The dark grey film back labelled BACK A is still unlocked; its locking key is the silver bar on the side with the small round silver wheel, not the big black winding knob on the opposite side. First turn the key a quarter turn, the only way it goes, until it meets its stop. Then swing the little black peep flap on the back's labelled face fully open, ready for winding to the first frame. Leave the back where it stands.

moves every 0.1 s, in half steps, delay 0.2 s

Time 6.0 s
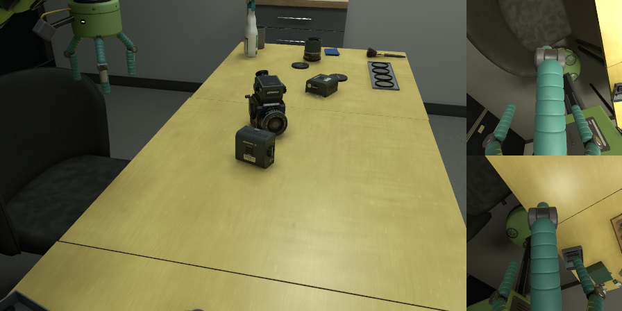C529 R440566442500600500597500476102e443508372 L361530515500600500597500476102e310495474

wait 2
R505500504501500498500
R510500510502498497500e509510505
R518502519508496493500e516520505
R528502529510494490500e525532510
R535502540514494488500e532542515
R545500550517494485500e538552520
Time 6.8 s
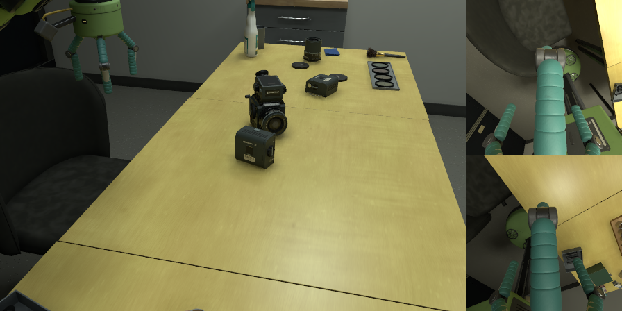C529 R441566444502600502597499477102e445510373 L361530515500600500597500476102e310495474

R552500561522496482500e543562526
R559498571526498480500e545572530
R565496579530500478500e547582534
R570492585534504479500e546594539
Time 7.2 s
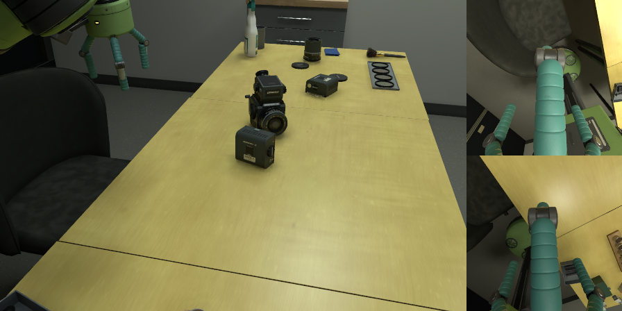C529 R448566451509599511598493479102e451518377 L361530515500600500597500476102e310495474

R575490589537508478500e544604544
R578488592540514481500e539612551
R582488590542520482500e533620556
R585490586542526485500e526628561
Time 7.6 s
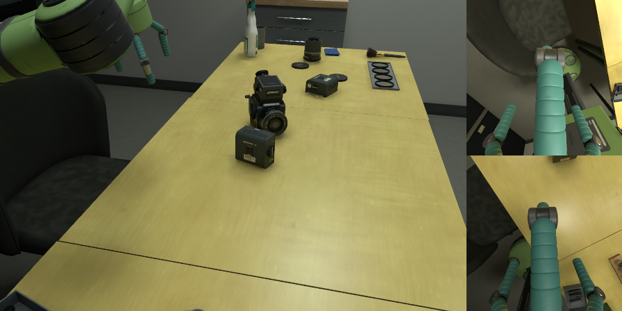C529 R458565464520594528596486476102e458533383 L361530515500600500597500476102e310495474

R590494580544534489500e515630565
R591500571543540493500e505632572
R591510559541546496500e493634573
R591522546537550501500e482634575
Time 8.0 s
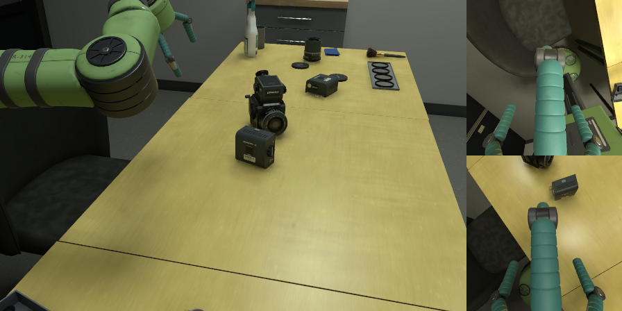C529 R470564476530585542592486463102e461547390 L361530515500600500597500476102e309495474

R587538532532554505500e471630576
R581556520528558509500e459626575
R571572510522560514500e451618573
R560586498516560518500e443612570
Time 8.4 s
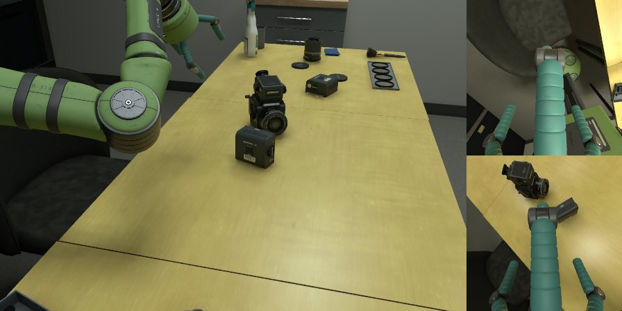C529 R483566484542576550580496440102e459567401 L361530515500600500597500476102e310496474

R547596491512558520500e437602568
R532606485507556521500e432594564
R520610480503554522500e430582560
R507610478497550523500e430572554
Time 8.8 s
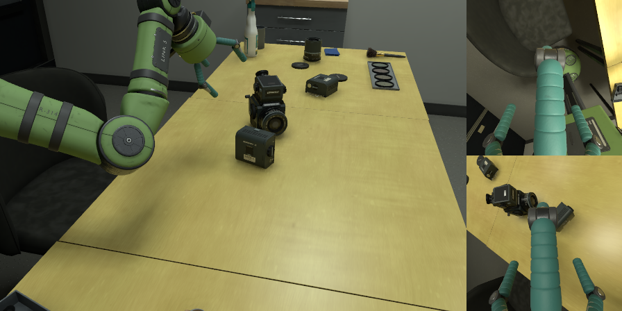C529 R494579484550575543555511417102e449588414 L361530515500600500597500476102e310495474

R497606478494544523500e433560549
R487598477491540521500e437552542
R483588479491534518500e443544537
R479576481492528517500e451534530
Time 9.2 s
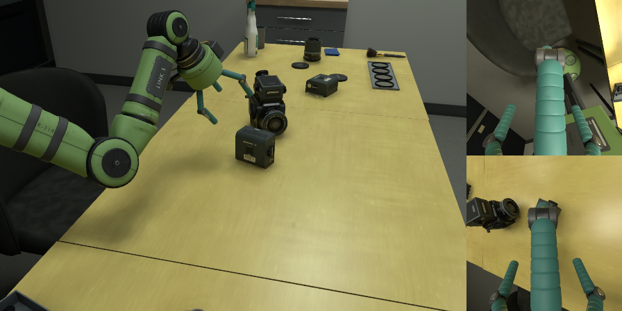C529 R496595481550582529530515406102e439598422 L361530515500600500597500476102e310495474

R481562485493522512500e459526524
R484546488494516511500e469518517
R489530491495510506500
R494516495
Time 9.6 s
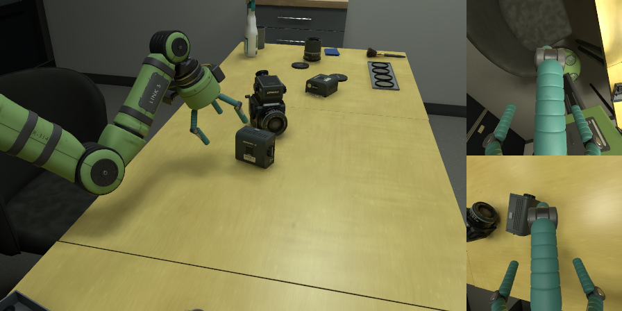C529 R493607478546587519515514402102e432603426 L361530515500600500597500476102e310495474

hold
R498504499
hold
hold
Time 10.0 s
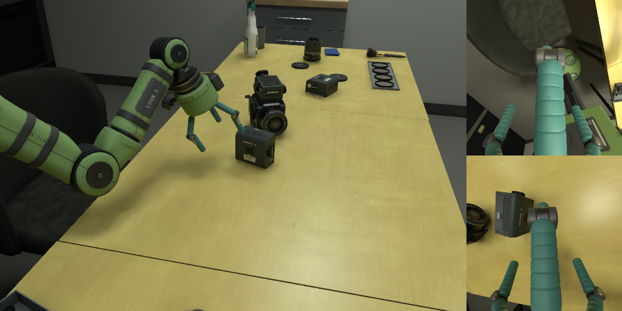C529 R492610478545588516511512401102e431603427 L361530515500600500597500476102e310495474

hold
R499504514500510500473
R499510530500520500460
R499516547501530498460
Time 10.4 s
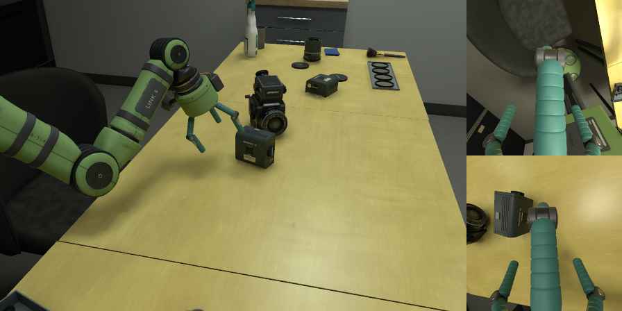C529 R492610477545588516511512401102e431604427 L361530515500600500597500476102e310495474

R500522558501536498460
R502526562500540497465
R505530562500542497500
R509534560501544496500
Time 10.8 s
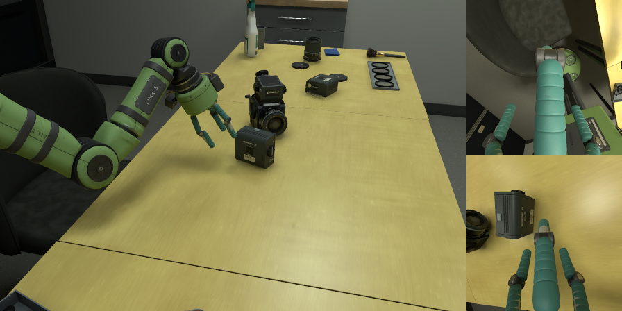C529 R492612483547588511499512401047e429602432 L361530515500600500597500476102e310495474

R514540554501542496500
R518544542501534496500
R522544527500524497500
R520538513501514498500
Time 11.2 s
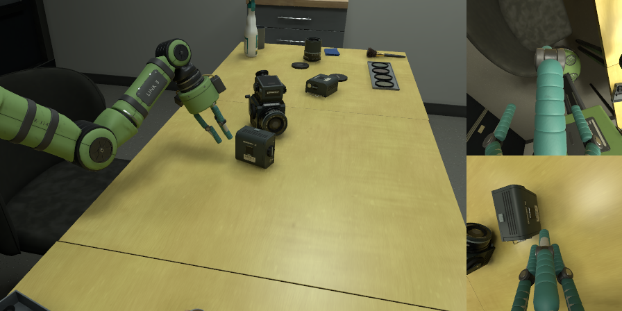C529 R494618493549587498474512404022e427596444 L361530515500600500597500476102e310495474

R518530504
R511524499
R507524498
R501526498
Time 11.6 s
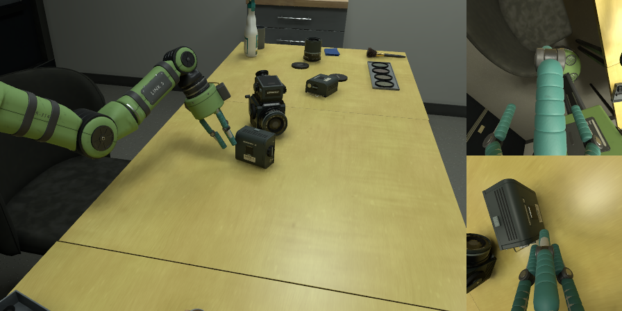C529 R496623495549587494467512407022e427594446 L361530515500600500597500476102e310495474

R500526500
R500532500
R502538501
R502542501
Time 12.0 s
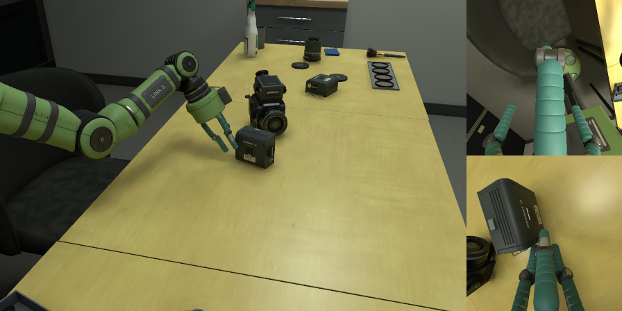C529 R497625495551586495466514407022e426594445 L360529515500600500597500476102e310495474

R500542500496500505500
R493526502
R485502506496502502511
R476468512490508490500
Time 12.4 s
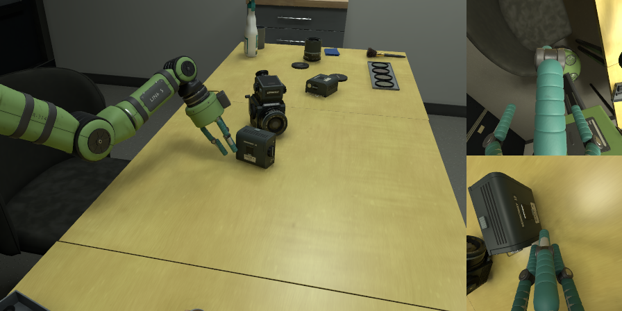C529 R497630495550586495466514407022e426595445 L361530515500600500597500476102e309495474

R473450515484516478521
R480442520478524470500
R487442520474528465508
R494442521476528466500
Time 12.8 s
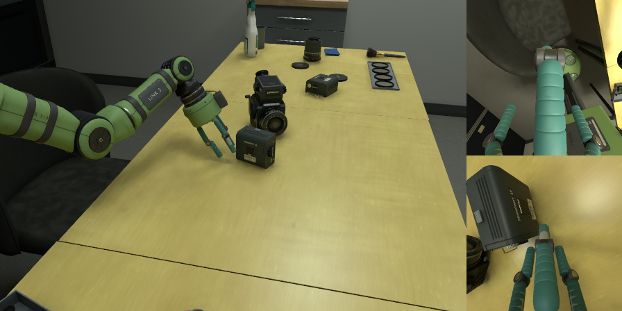C529 R493626497554583488463511408043e424593449 L361530515500600500597500476102e310495474

R495448519478524470500
R497460513484516478500
hold
hold
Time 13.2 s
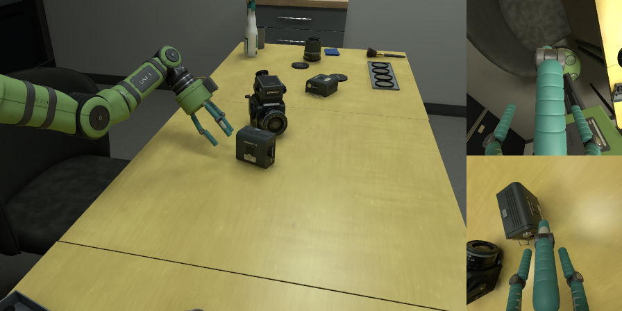C529 R492618500564570470452507413052e422584457 L361530515500600500597500476102e310495474

hold
hold
hold
R504512501500502500500
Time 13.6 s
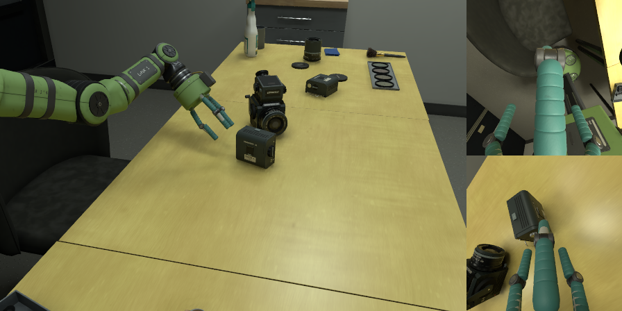C529 R492616501566567466450506414052e422582458 L361530515500600500597500476102e310495474

R511526499
R517540498
R522544494
R523538493
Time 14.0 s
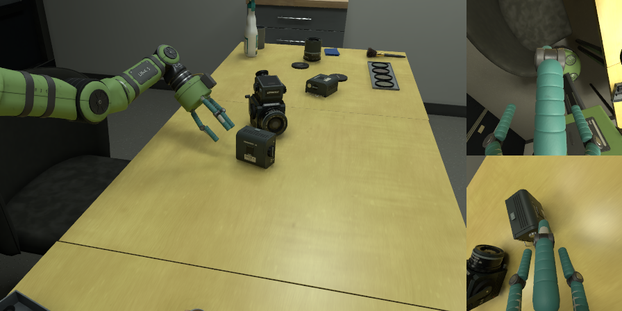C529 R493618501566567466449506414052e422581459 L361530515500600500597500476102e310495474

R524528488
R521518489
R517512491
hold
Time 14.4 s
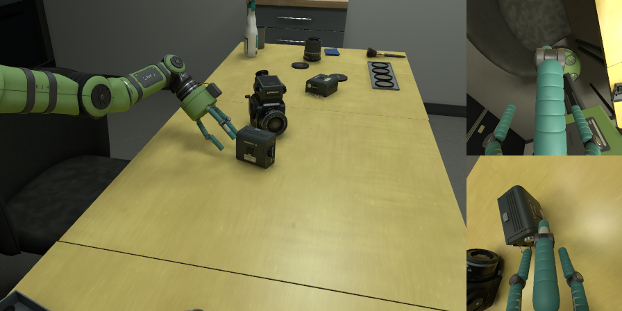C529 R497624499566567465449506414052e424579459 L361530515500600500597500476102e310495474

R505502497
hold
R500500500500500500489
R500500500
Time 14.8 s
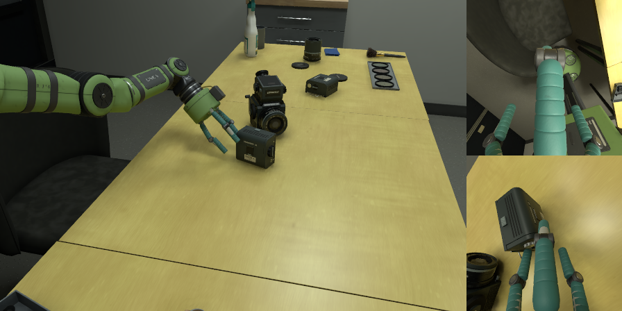C529 R498625498566567466449506414052e424578459 L361530515500600500597500476102e310495474

R500500500
hold
R500500500500500500490
R498498499
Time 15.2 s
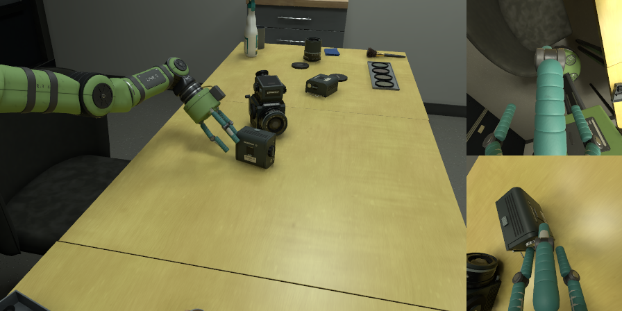C529 R498625498566567466449506414042e425578459 L361530515500600500597500476102e310495474

hold
R500502497
hold
hold
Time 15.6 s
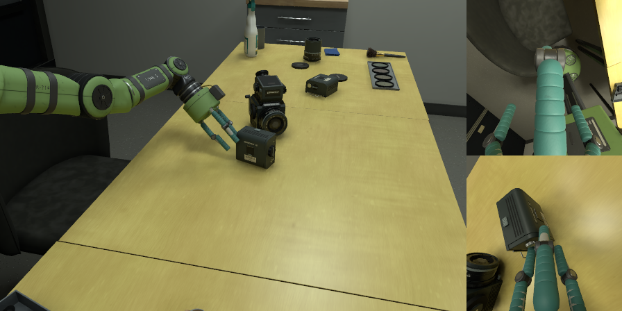C529 R498624498566567466449507414034e424579458 L361530515500600500597500476102e310495474

R500502497499500502491
hold
hold
R500502500
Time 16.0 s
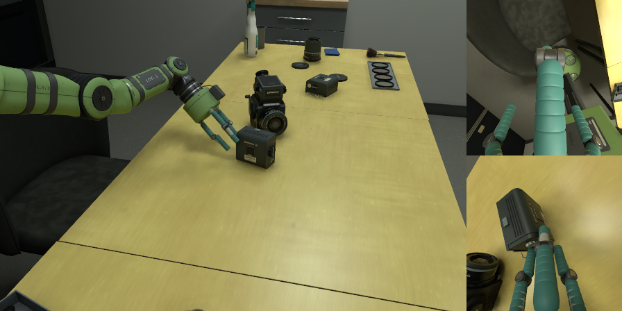C529 R498624498566567466449507414034e424579458 L361530515500600500597500476102e310495474

R500502500499500502510
R500502500499500502509
hold
hold
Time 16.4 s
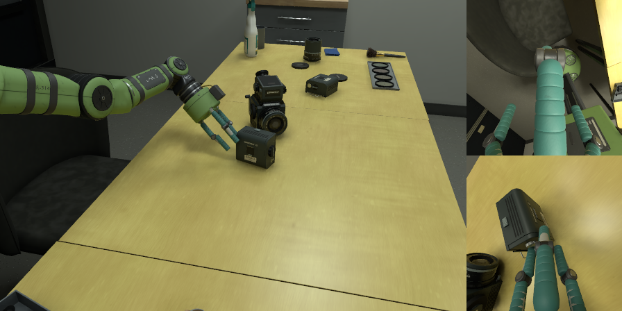C529 R498624498566567466449506414043e424579458 L361530515500600500597500476102e310495474

R499498502
R488494506
R476490512
R465492513
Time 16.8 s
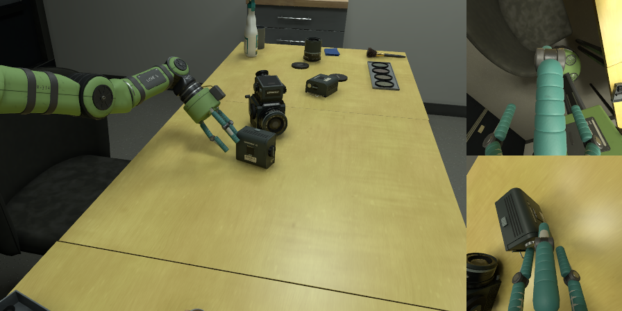C529 R498624498565567465449506414042e424579459 L361530515500600500597500476102e310495474

R460494509
R469498504
hold
hold
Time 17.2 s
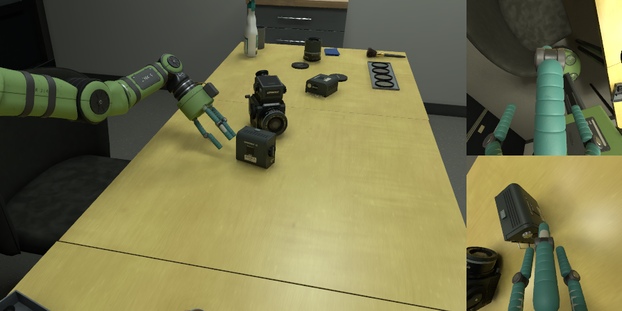C529 R493623500566567466449506414042e422581459 L361530515500600500597500476102e310495474

hold
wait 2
R500496500 L500496500
R500482500e500482500 L500482500e500484500
R500464500e500464500 L500464500e500466500
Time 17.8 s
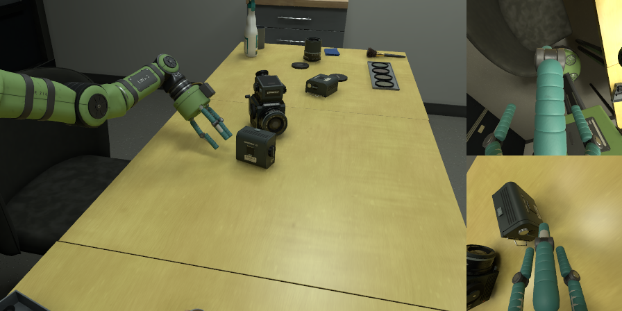C529 R492623500565567466449506414042e421583458 L361530515500600500597500476102e310495474

R500444500e500448500 L500444500e503450500
R498430499e501442498 L498432499e507444498
R498430499e501440498 L500430500e508444499
R500434500e501440498 L500434500e503442500
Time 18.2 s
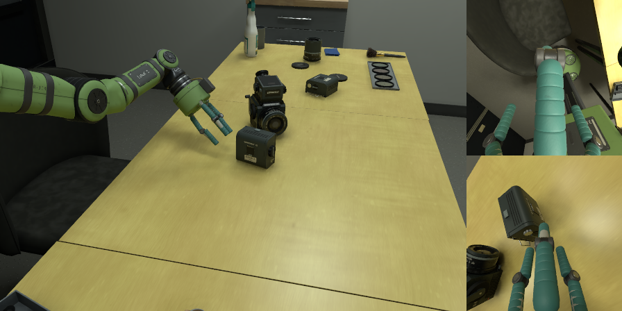C529 R492618500565567466449506414042e421577458 L361524515500600500597500476102e310490473

R500444500e500440500 L502444501e497440500
R500458500e499444502 L500458500e492442501
hold
hold
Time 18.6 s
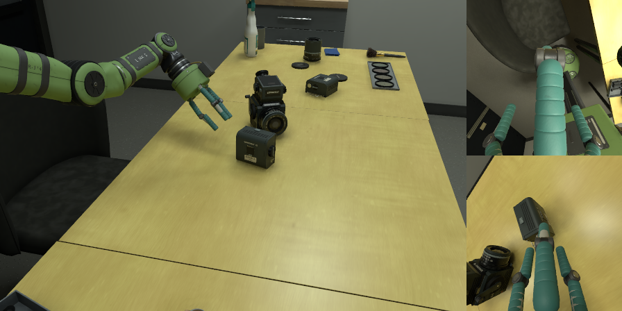C529 R492608500565567466449506414042e421568458 L361514515500600500597500476102e310481473

hold
hold
hold
hold
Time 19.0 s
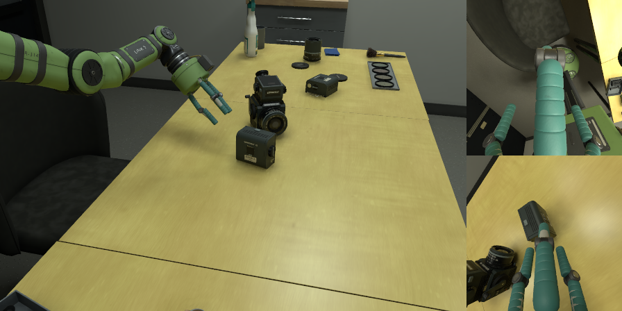C529 R492606500565567465449506414042e421566458 L361512515500600500597500476102e310478474

hold
R494500495511498499500 L500500500
R489502489522494497500
R485504480534490496500
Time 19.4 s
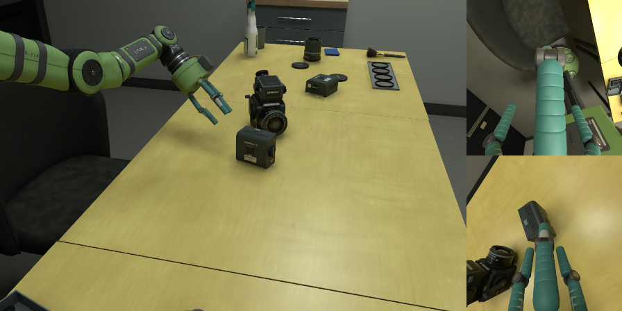C529 R491606500566567466449507414042e421567458 L361512515500600500597500476102e310478474

R484504472541488496497
R485504468544488496500
R486506466546486496500
R489508466549486495500
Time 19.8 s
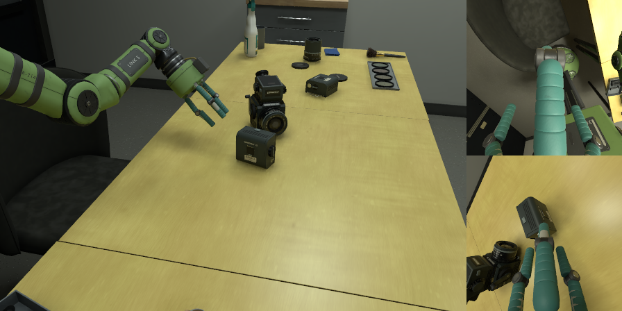C529 R489607497568571483454524415039e419582446 L361512515500600500597500476102e310478474

R494510465549486495500
R501510466549486495500
R507512468548486494500e483550405
R512514469546486496500
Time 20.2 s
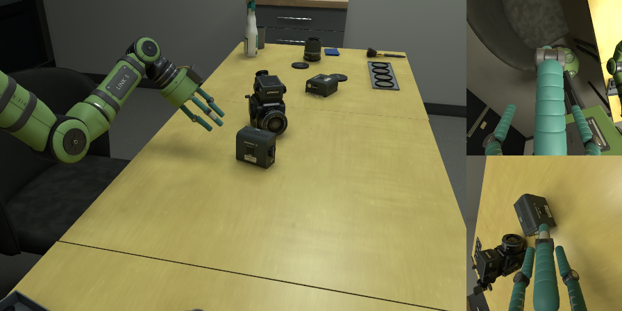C529 R488608492570571507461546420039e415594432 L361512515500600500597500476102e310478474

R517516472546486496497
R521516473546486496500
R523516477549486495500
R524516478549486495500
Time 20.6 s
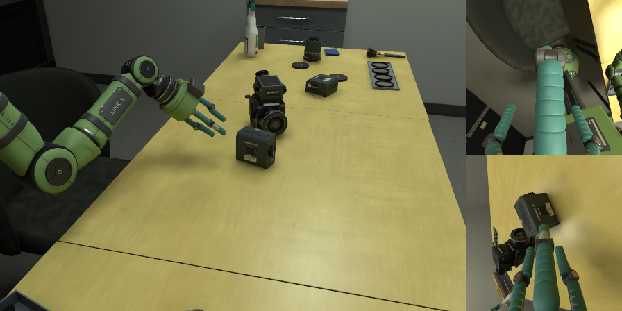C529 R490611488570565529468565431036e412600418 L361512515500600500597500476102e310478474

R526516480549486495500
R528516481549486495500
R529516482549486495500e501504424
R529516482549486495500e509498423
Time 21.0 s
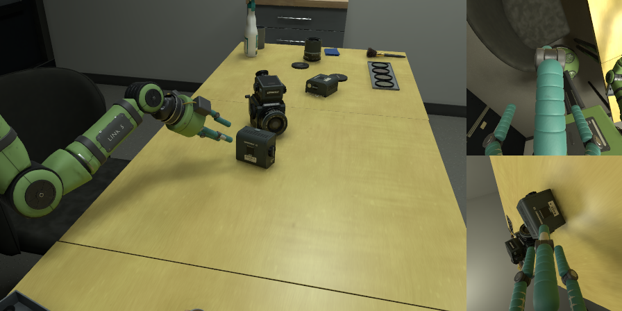C529 R494613485568553550474581448036e410603406 L361512515500600500597500476102e310478474

R531514483546488496497e519492426
R528512484544488496500e525486436
R524510488538490497500e527484445
R517506491
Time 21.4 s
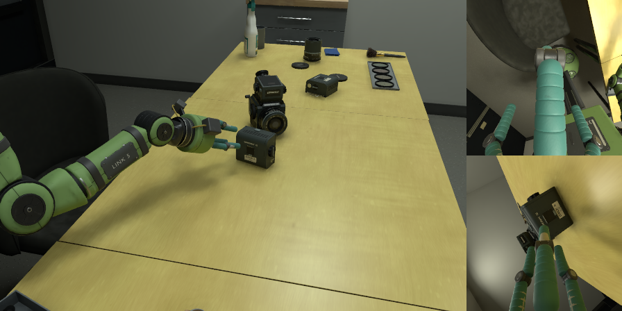C529 R498616482565538566479592468033e412602395 L361512515500600500597500476102e310478474

hold
hold
R501500498503500500500
hold
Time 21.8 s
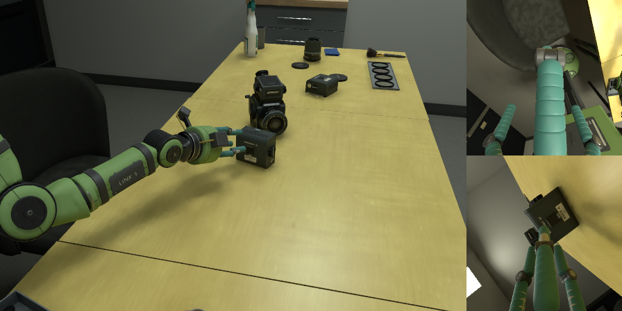C529 R500617481564530571480595478033e415600391 L361512515500600500597500476102e310478474

hold
hold
R505510504507496495500
R509518505513490490500
R515530507520484485500
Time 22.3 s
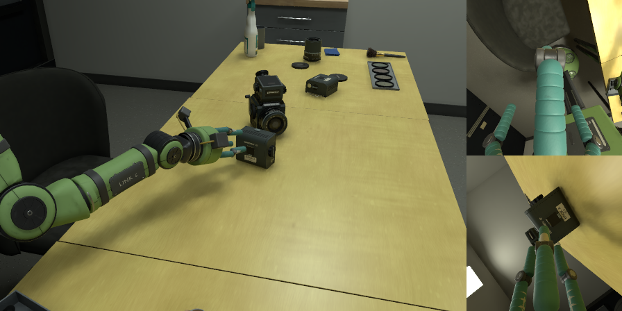C529 R500616481564529571480596479033e415600390 L361512515500600500597500476102e310478474

R519538508524482483500
R525542510526482480500
R528538509526482480500
R527530511522484482500
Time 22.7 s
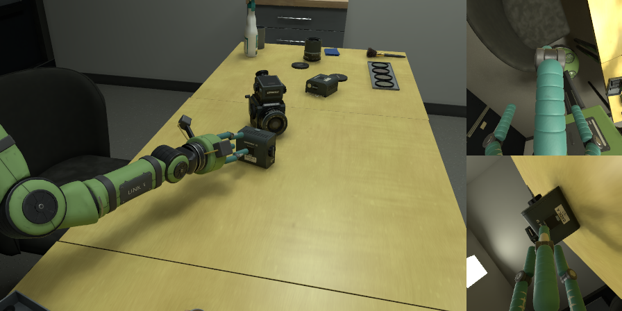C529 R502621483560517578489599487033e425594386 L361512515500600500597500476102e310478474

R526518513515488487500
R519508515509492492500
R515502517
R510500516
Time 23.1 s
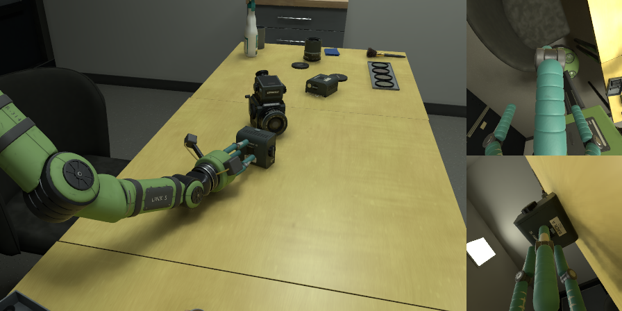C529 R506626485554503584498600498033e435588393 L361512515500600500597500476102e310478474

R509500515
hold
hold
hold
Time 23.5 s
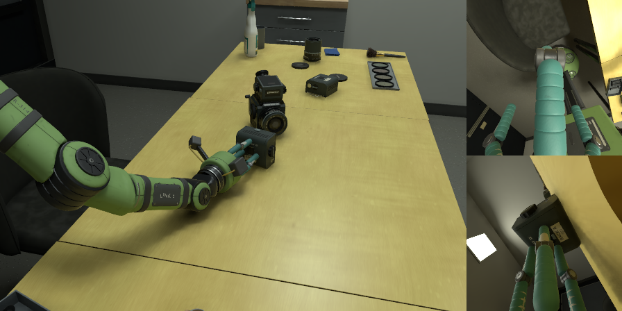C529 R508626487553501585500600499033e436587397 L361512515500600500597500476102e310478474

R502502501500500500489
hold
hold
R500502503
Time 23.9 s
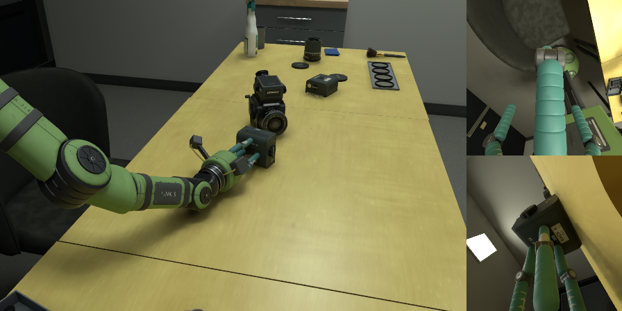C529 R508626487553501585500600499033e436587397 L361512515500600500597500476102e310478474

hold
R502504501496500502500
R502508501493500505500
R500508500485500509500
R500508497480500512500
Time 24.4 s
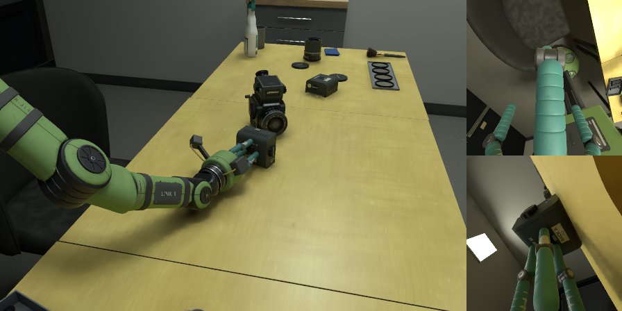C529 R508625487553501585499600499027e436587397 L361512515500600500597500476102e310478474

R498508496475500516500
R496508492471500518500
R495506491470500519500
R495500491470500519500
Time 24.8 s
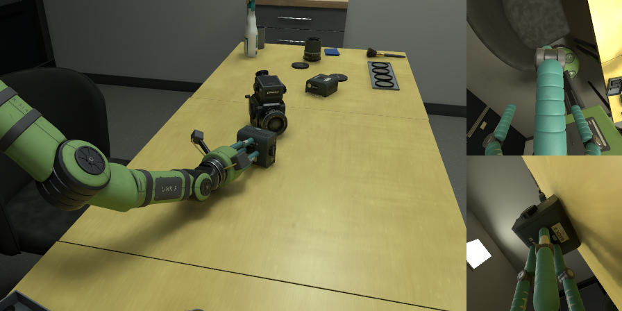C529 R508625487553513584493599489027e437586392 L361512515500600500597500476102e310478474

R493500489468500521500
R494498488464500523500
R493498489460500525500
R495496491459500526500
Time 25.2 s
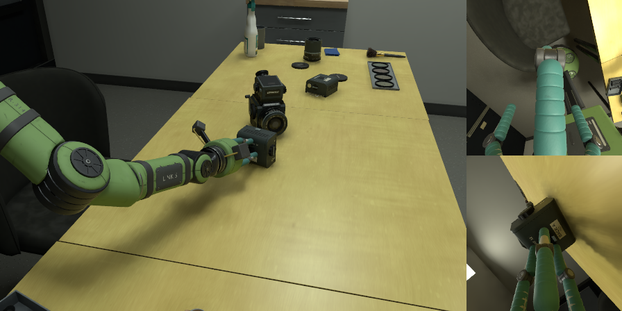C529 R507624486551529581485596476027e438584388 L361512515500600500597500476102e310478474

R495494493456500527500
R497492495456500527500e553436511
R497490495460500525500e550436517
R498488496467500520500e541446519
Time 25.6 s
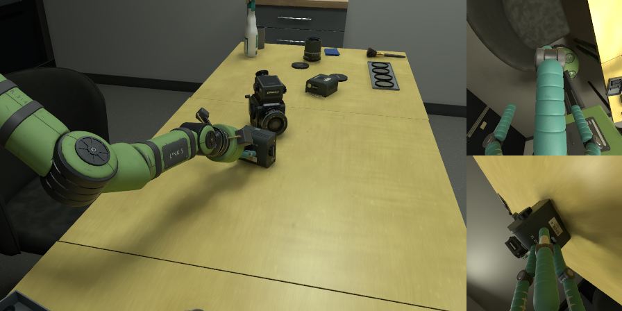C529 R507622486545554571471584455027e445577387 L361512515500600500597500476102e310478474

R498488496485500509500
R498490496500500500500
R500492497501500498500
R500492500493500505500
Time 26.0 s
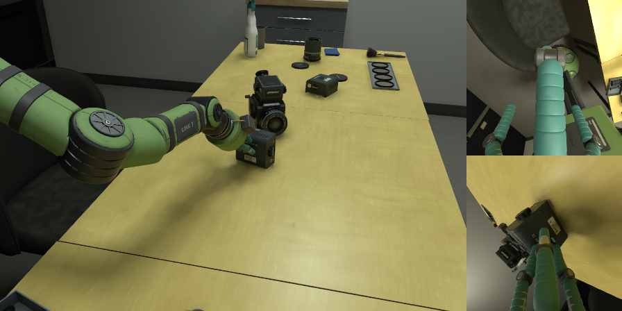C529 R507621485541565564465576445027e449571389 L361512515500600500597500476102e310478474

R503492505479500514500
R505494507466500521504
R507498508457500525500
R505500507456500527500
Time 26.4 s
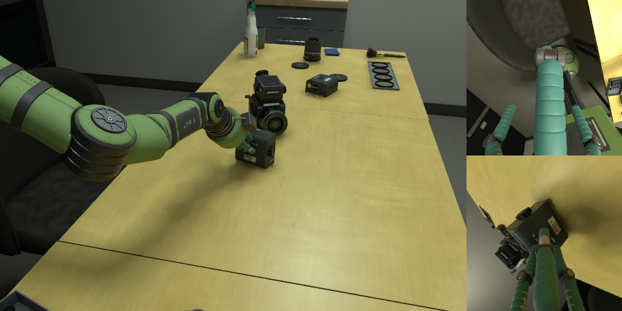C529 R507619486538571560462570440027e451568392 L361512515500600500597500476102e310478474

R503506505466500521500
R502508504479500514504
hold
R500508500
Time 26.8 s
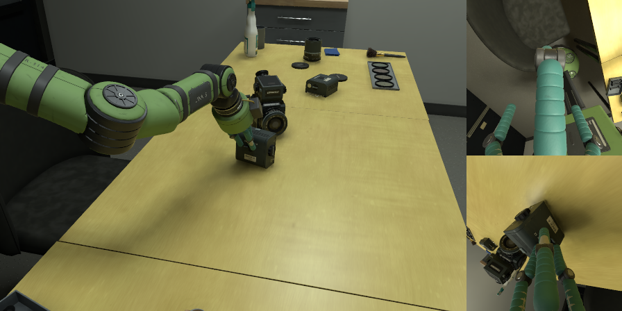C529 R508619487529585545455553429027e453565403 L361512515500600501597500476102e309478474

hold
hold
hold
hold
R497502498499500502510
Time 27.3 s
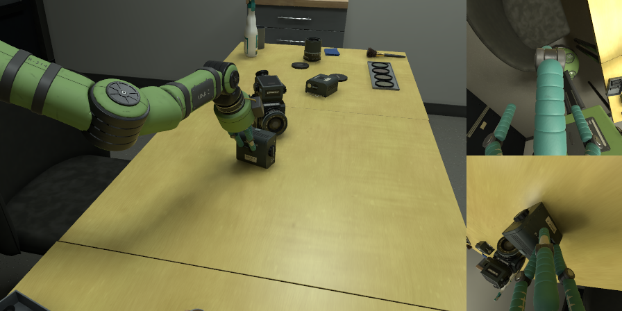C529 R508619487528585544454552428027e453565403 L361512515500600500597500476102e310478474

R497498495
R495482491
R490466484500500500511
R469448471
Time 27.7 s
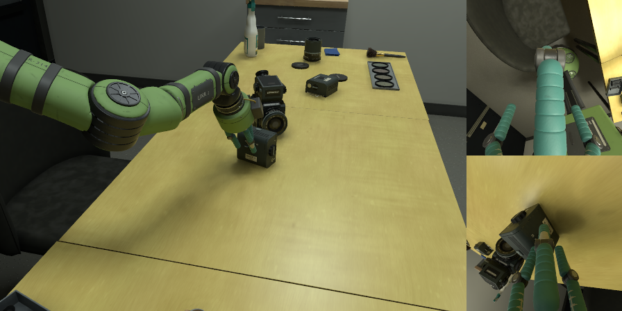C529 R507618486528586543454551428039e454565402 L361512515500600500597500476102e310478474

R448436459500500500514
R420426453e512450410
R401424451499498502508e503460411
R402434456e494480427
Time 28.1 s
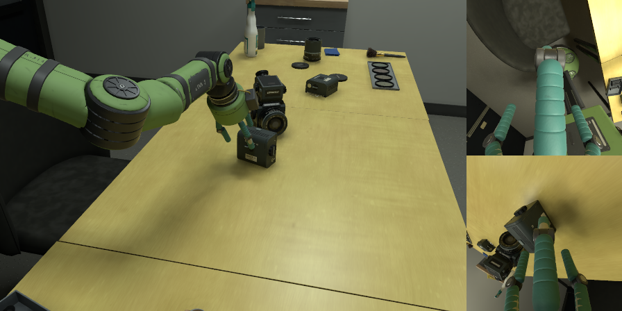C529 R502610481528586544454552428065e456558392 L361512515500600500597500476102e310478474

R417448466e490494444
R446468478e491500465
R471484488
hold
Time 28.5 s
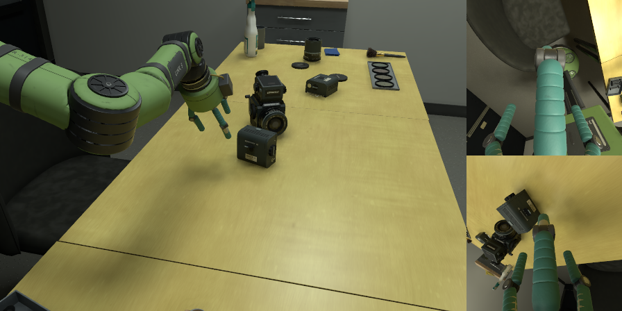C529 R488601475527586543454551427070e455556383 L361512515500600500597500476102e310478474

hold
R498500499500500500500
hold
hold
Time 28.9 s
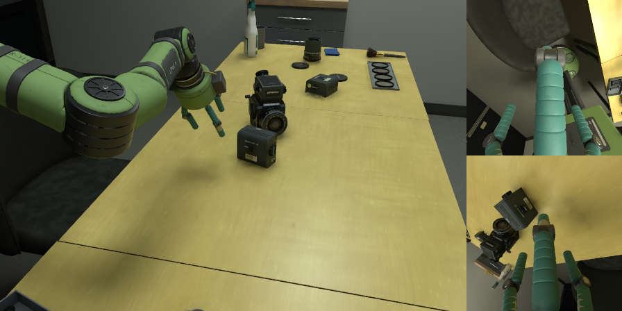C529 R487600475527586543454551427070e455556382 L361512515500600500597500476102e310478474

hold
hold
hold
hold
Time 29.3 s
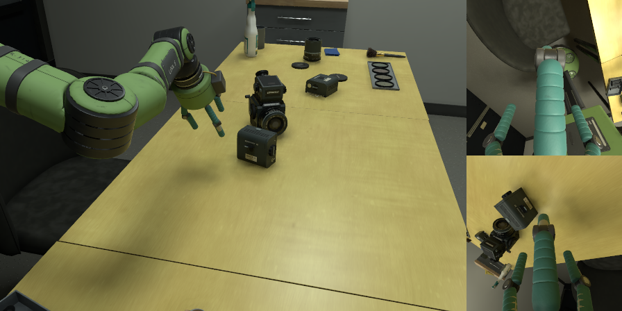C529 R487600474527586543454551427070e455556382 L361512515500600500597500476102e310478474

hold
hold
hold
hold
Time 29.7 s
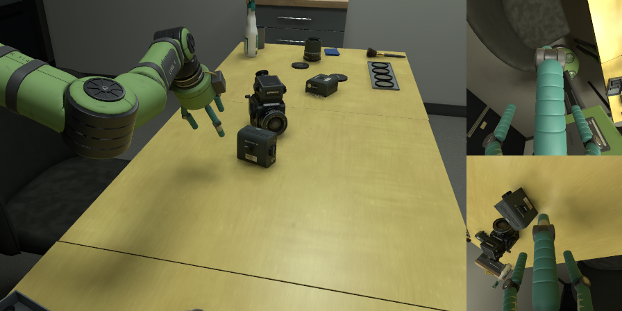C529 R487600474527586543454551427070e455556382 L361512515500600500597500476102e310478474

done
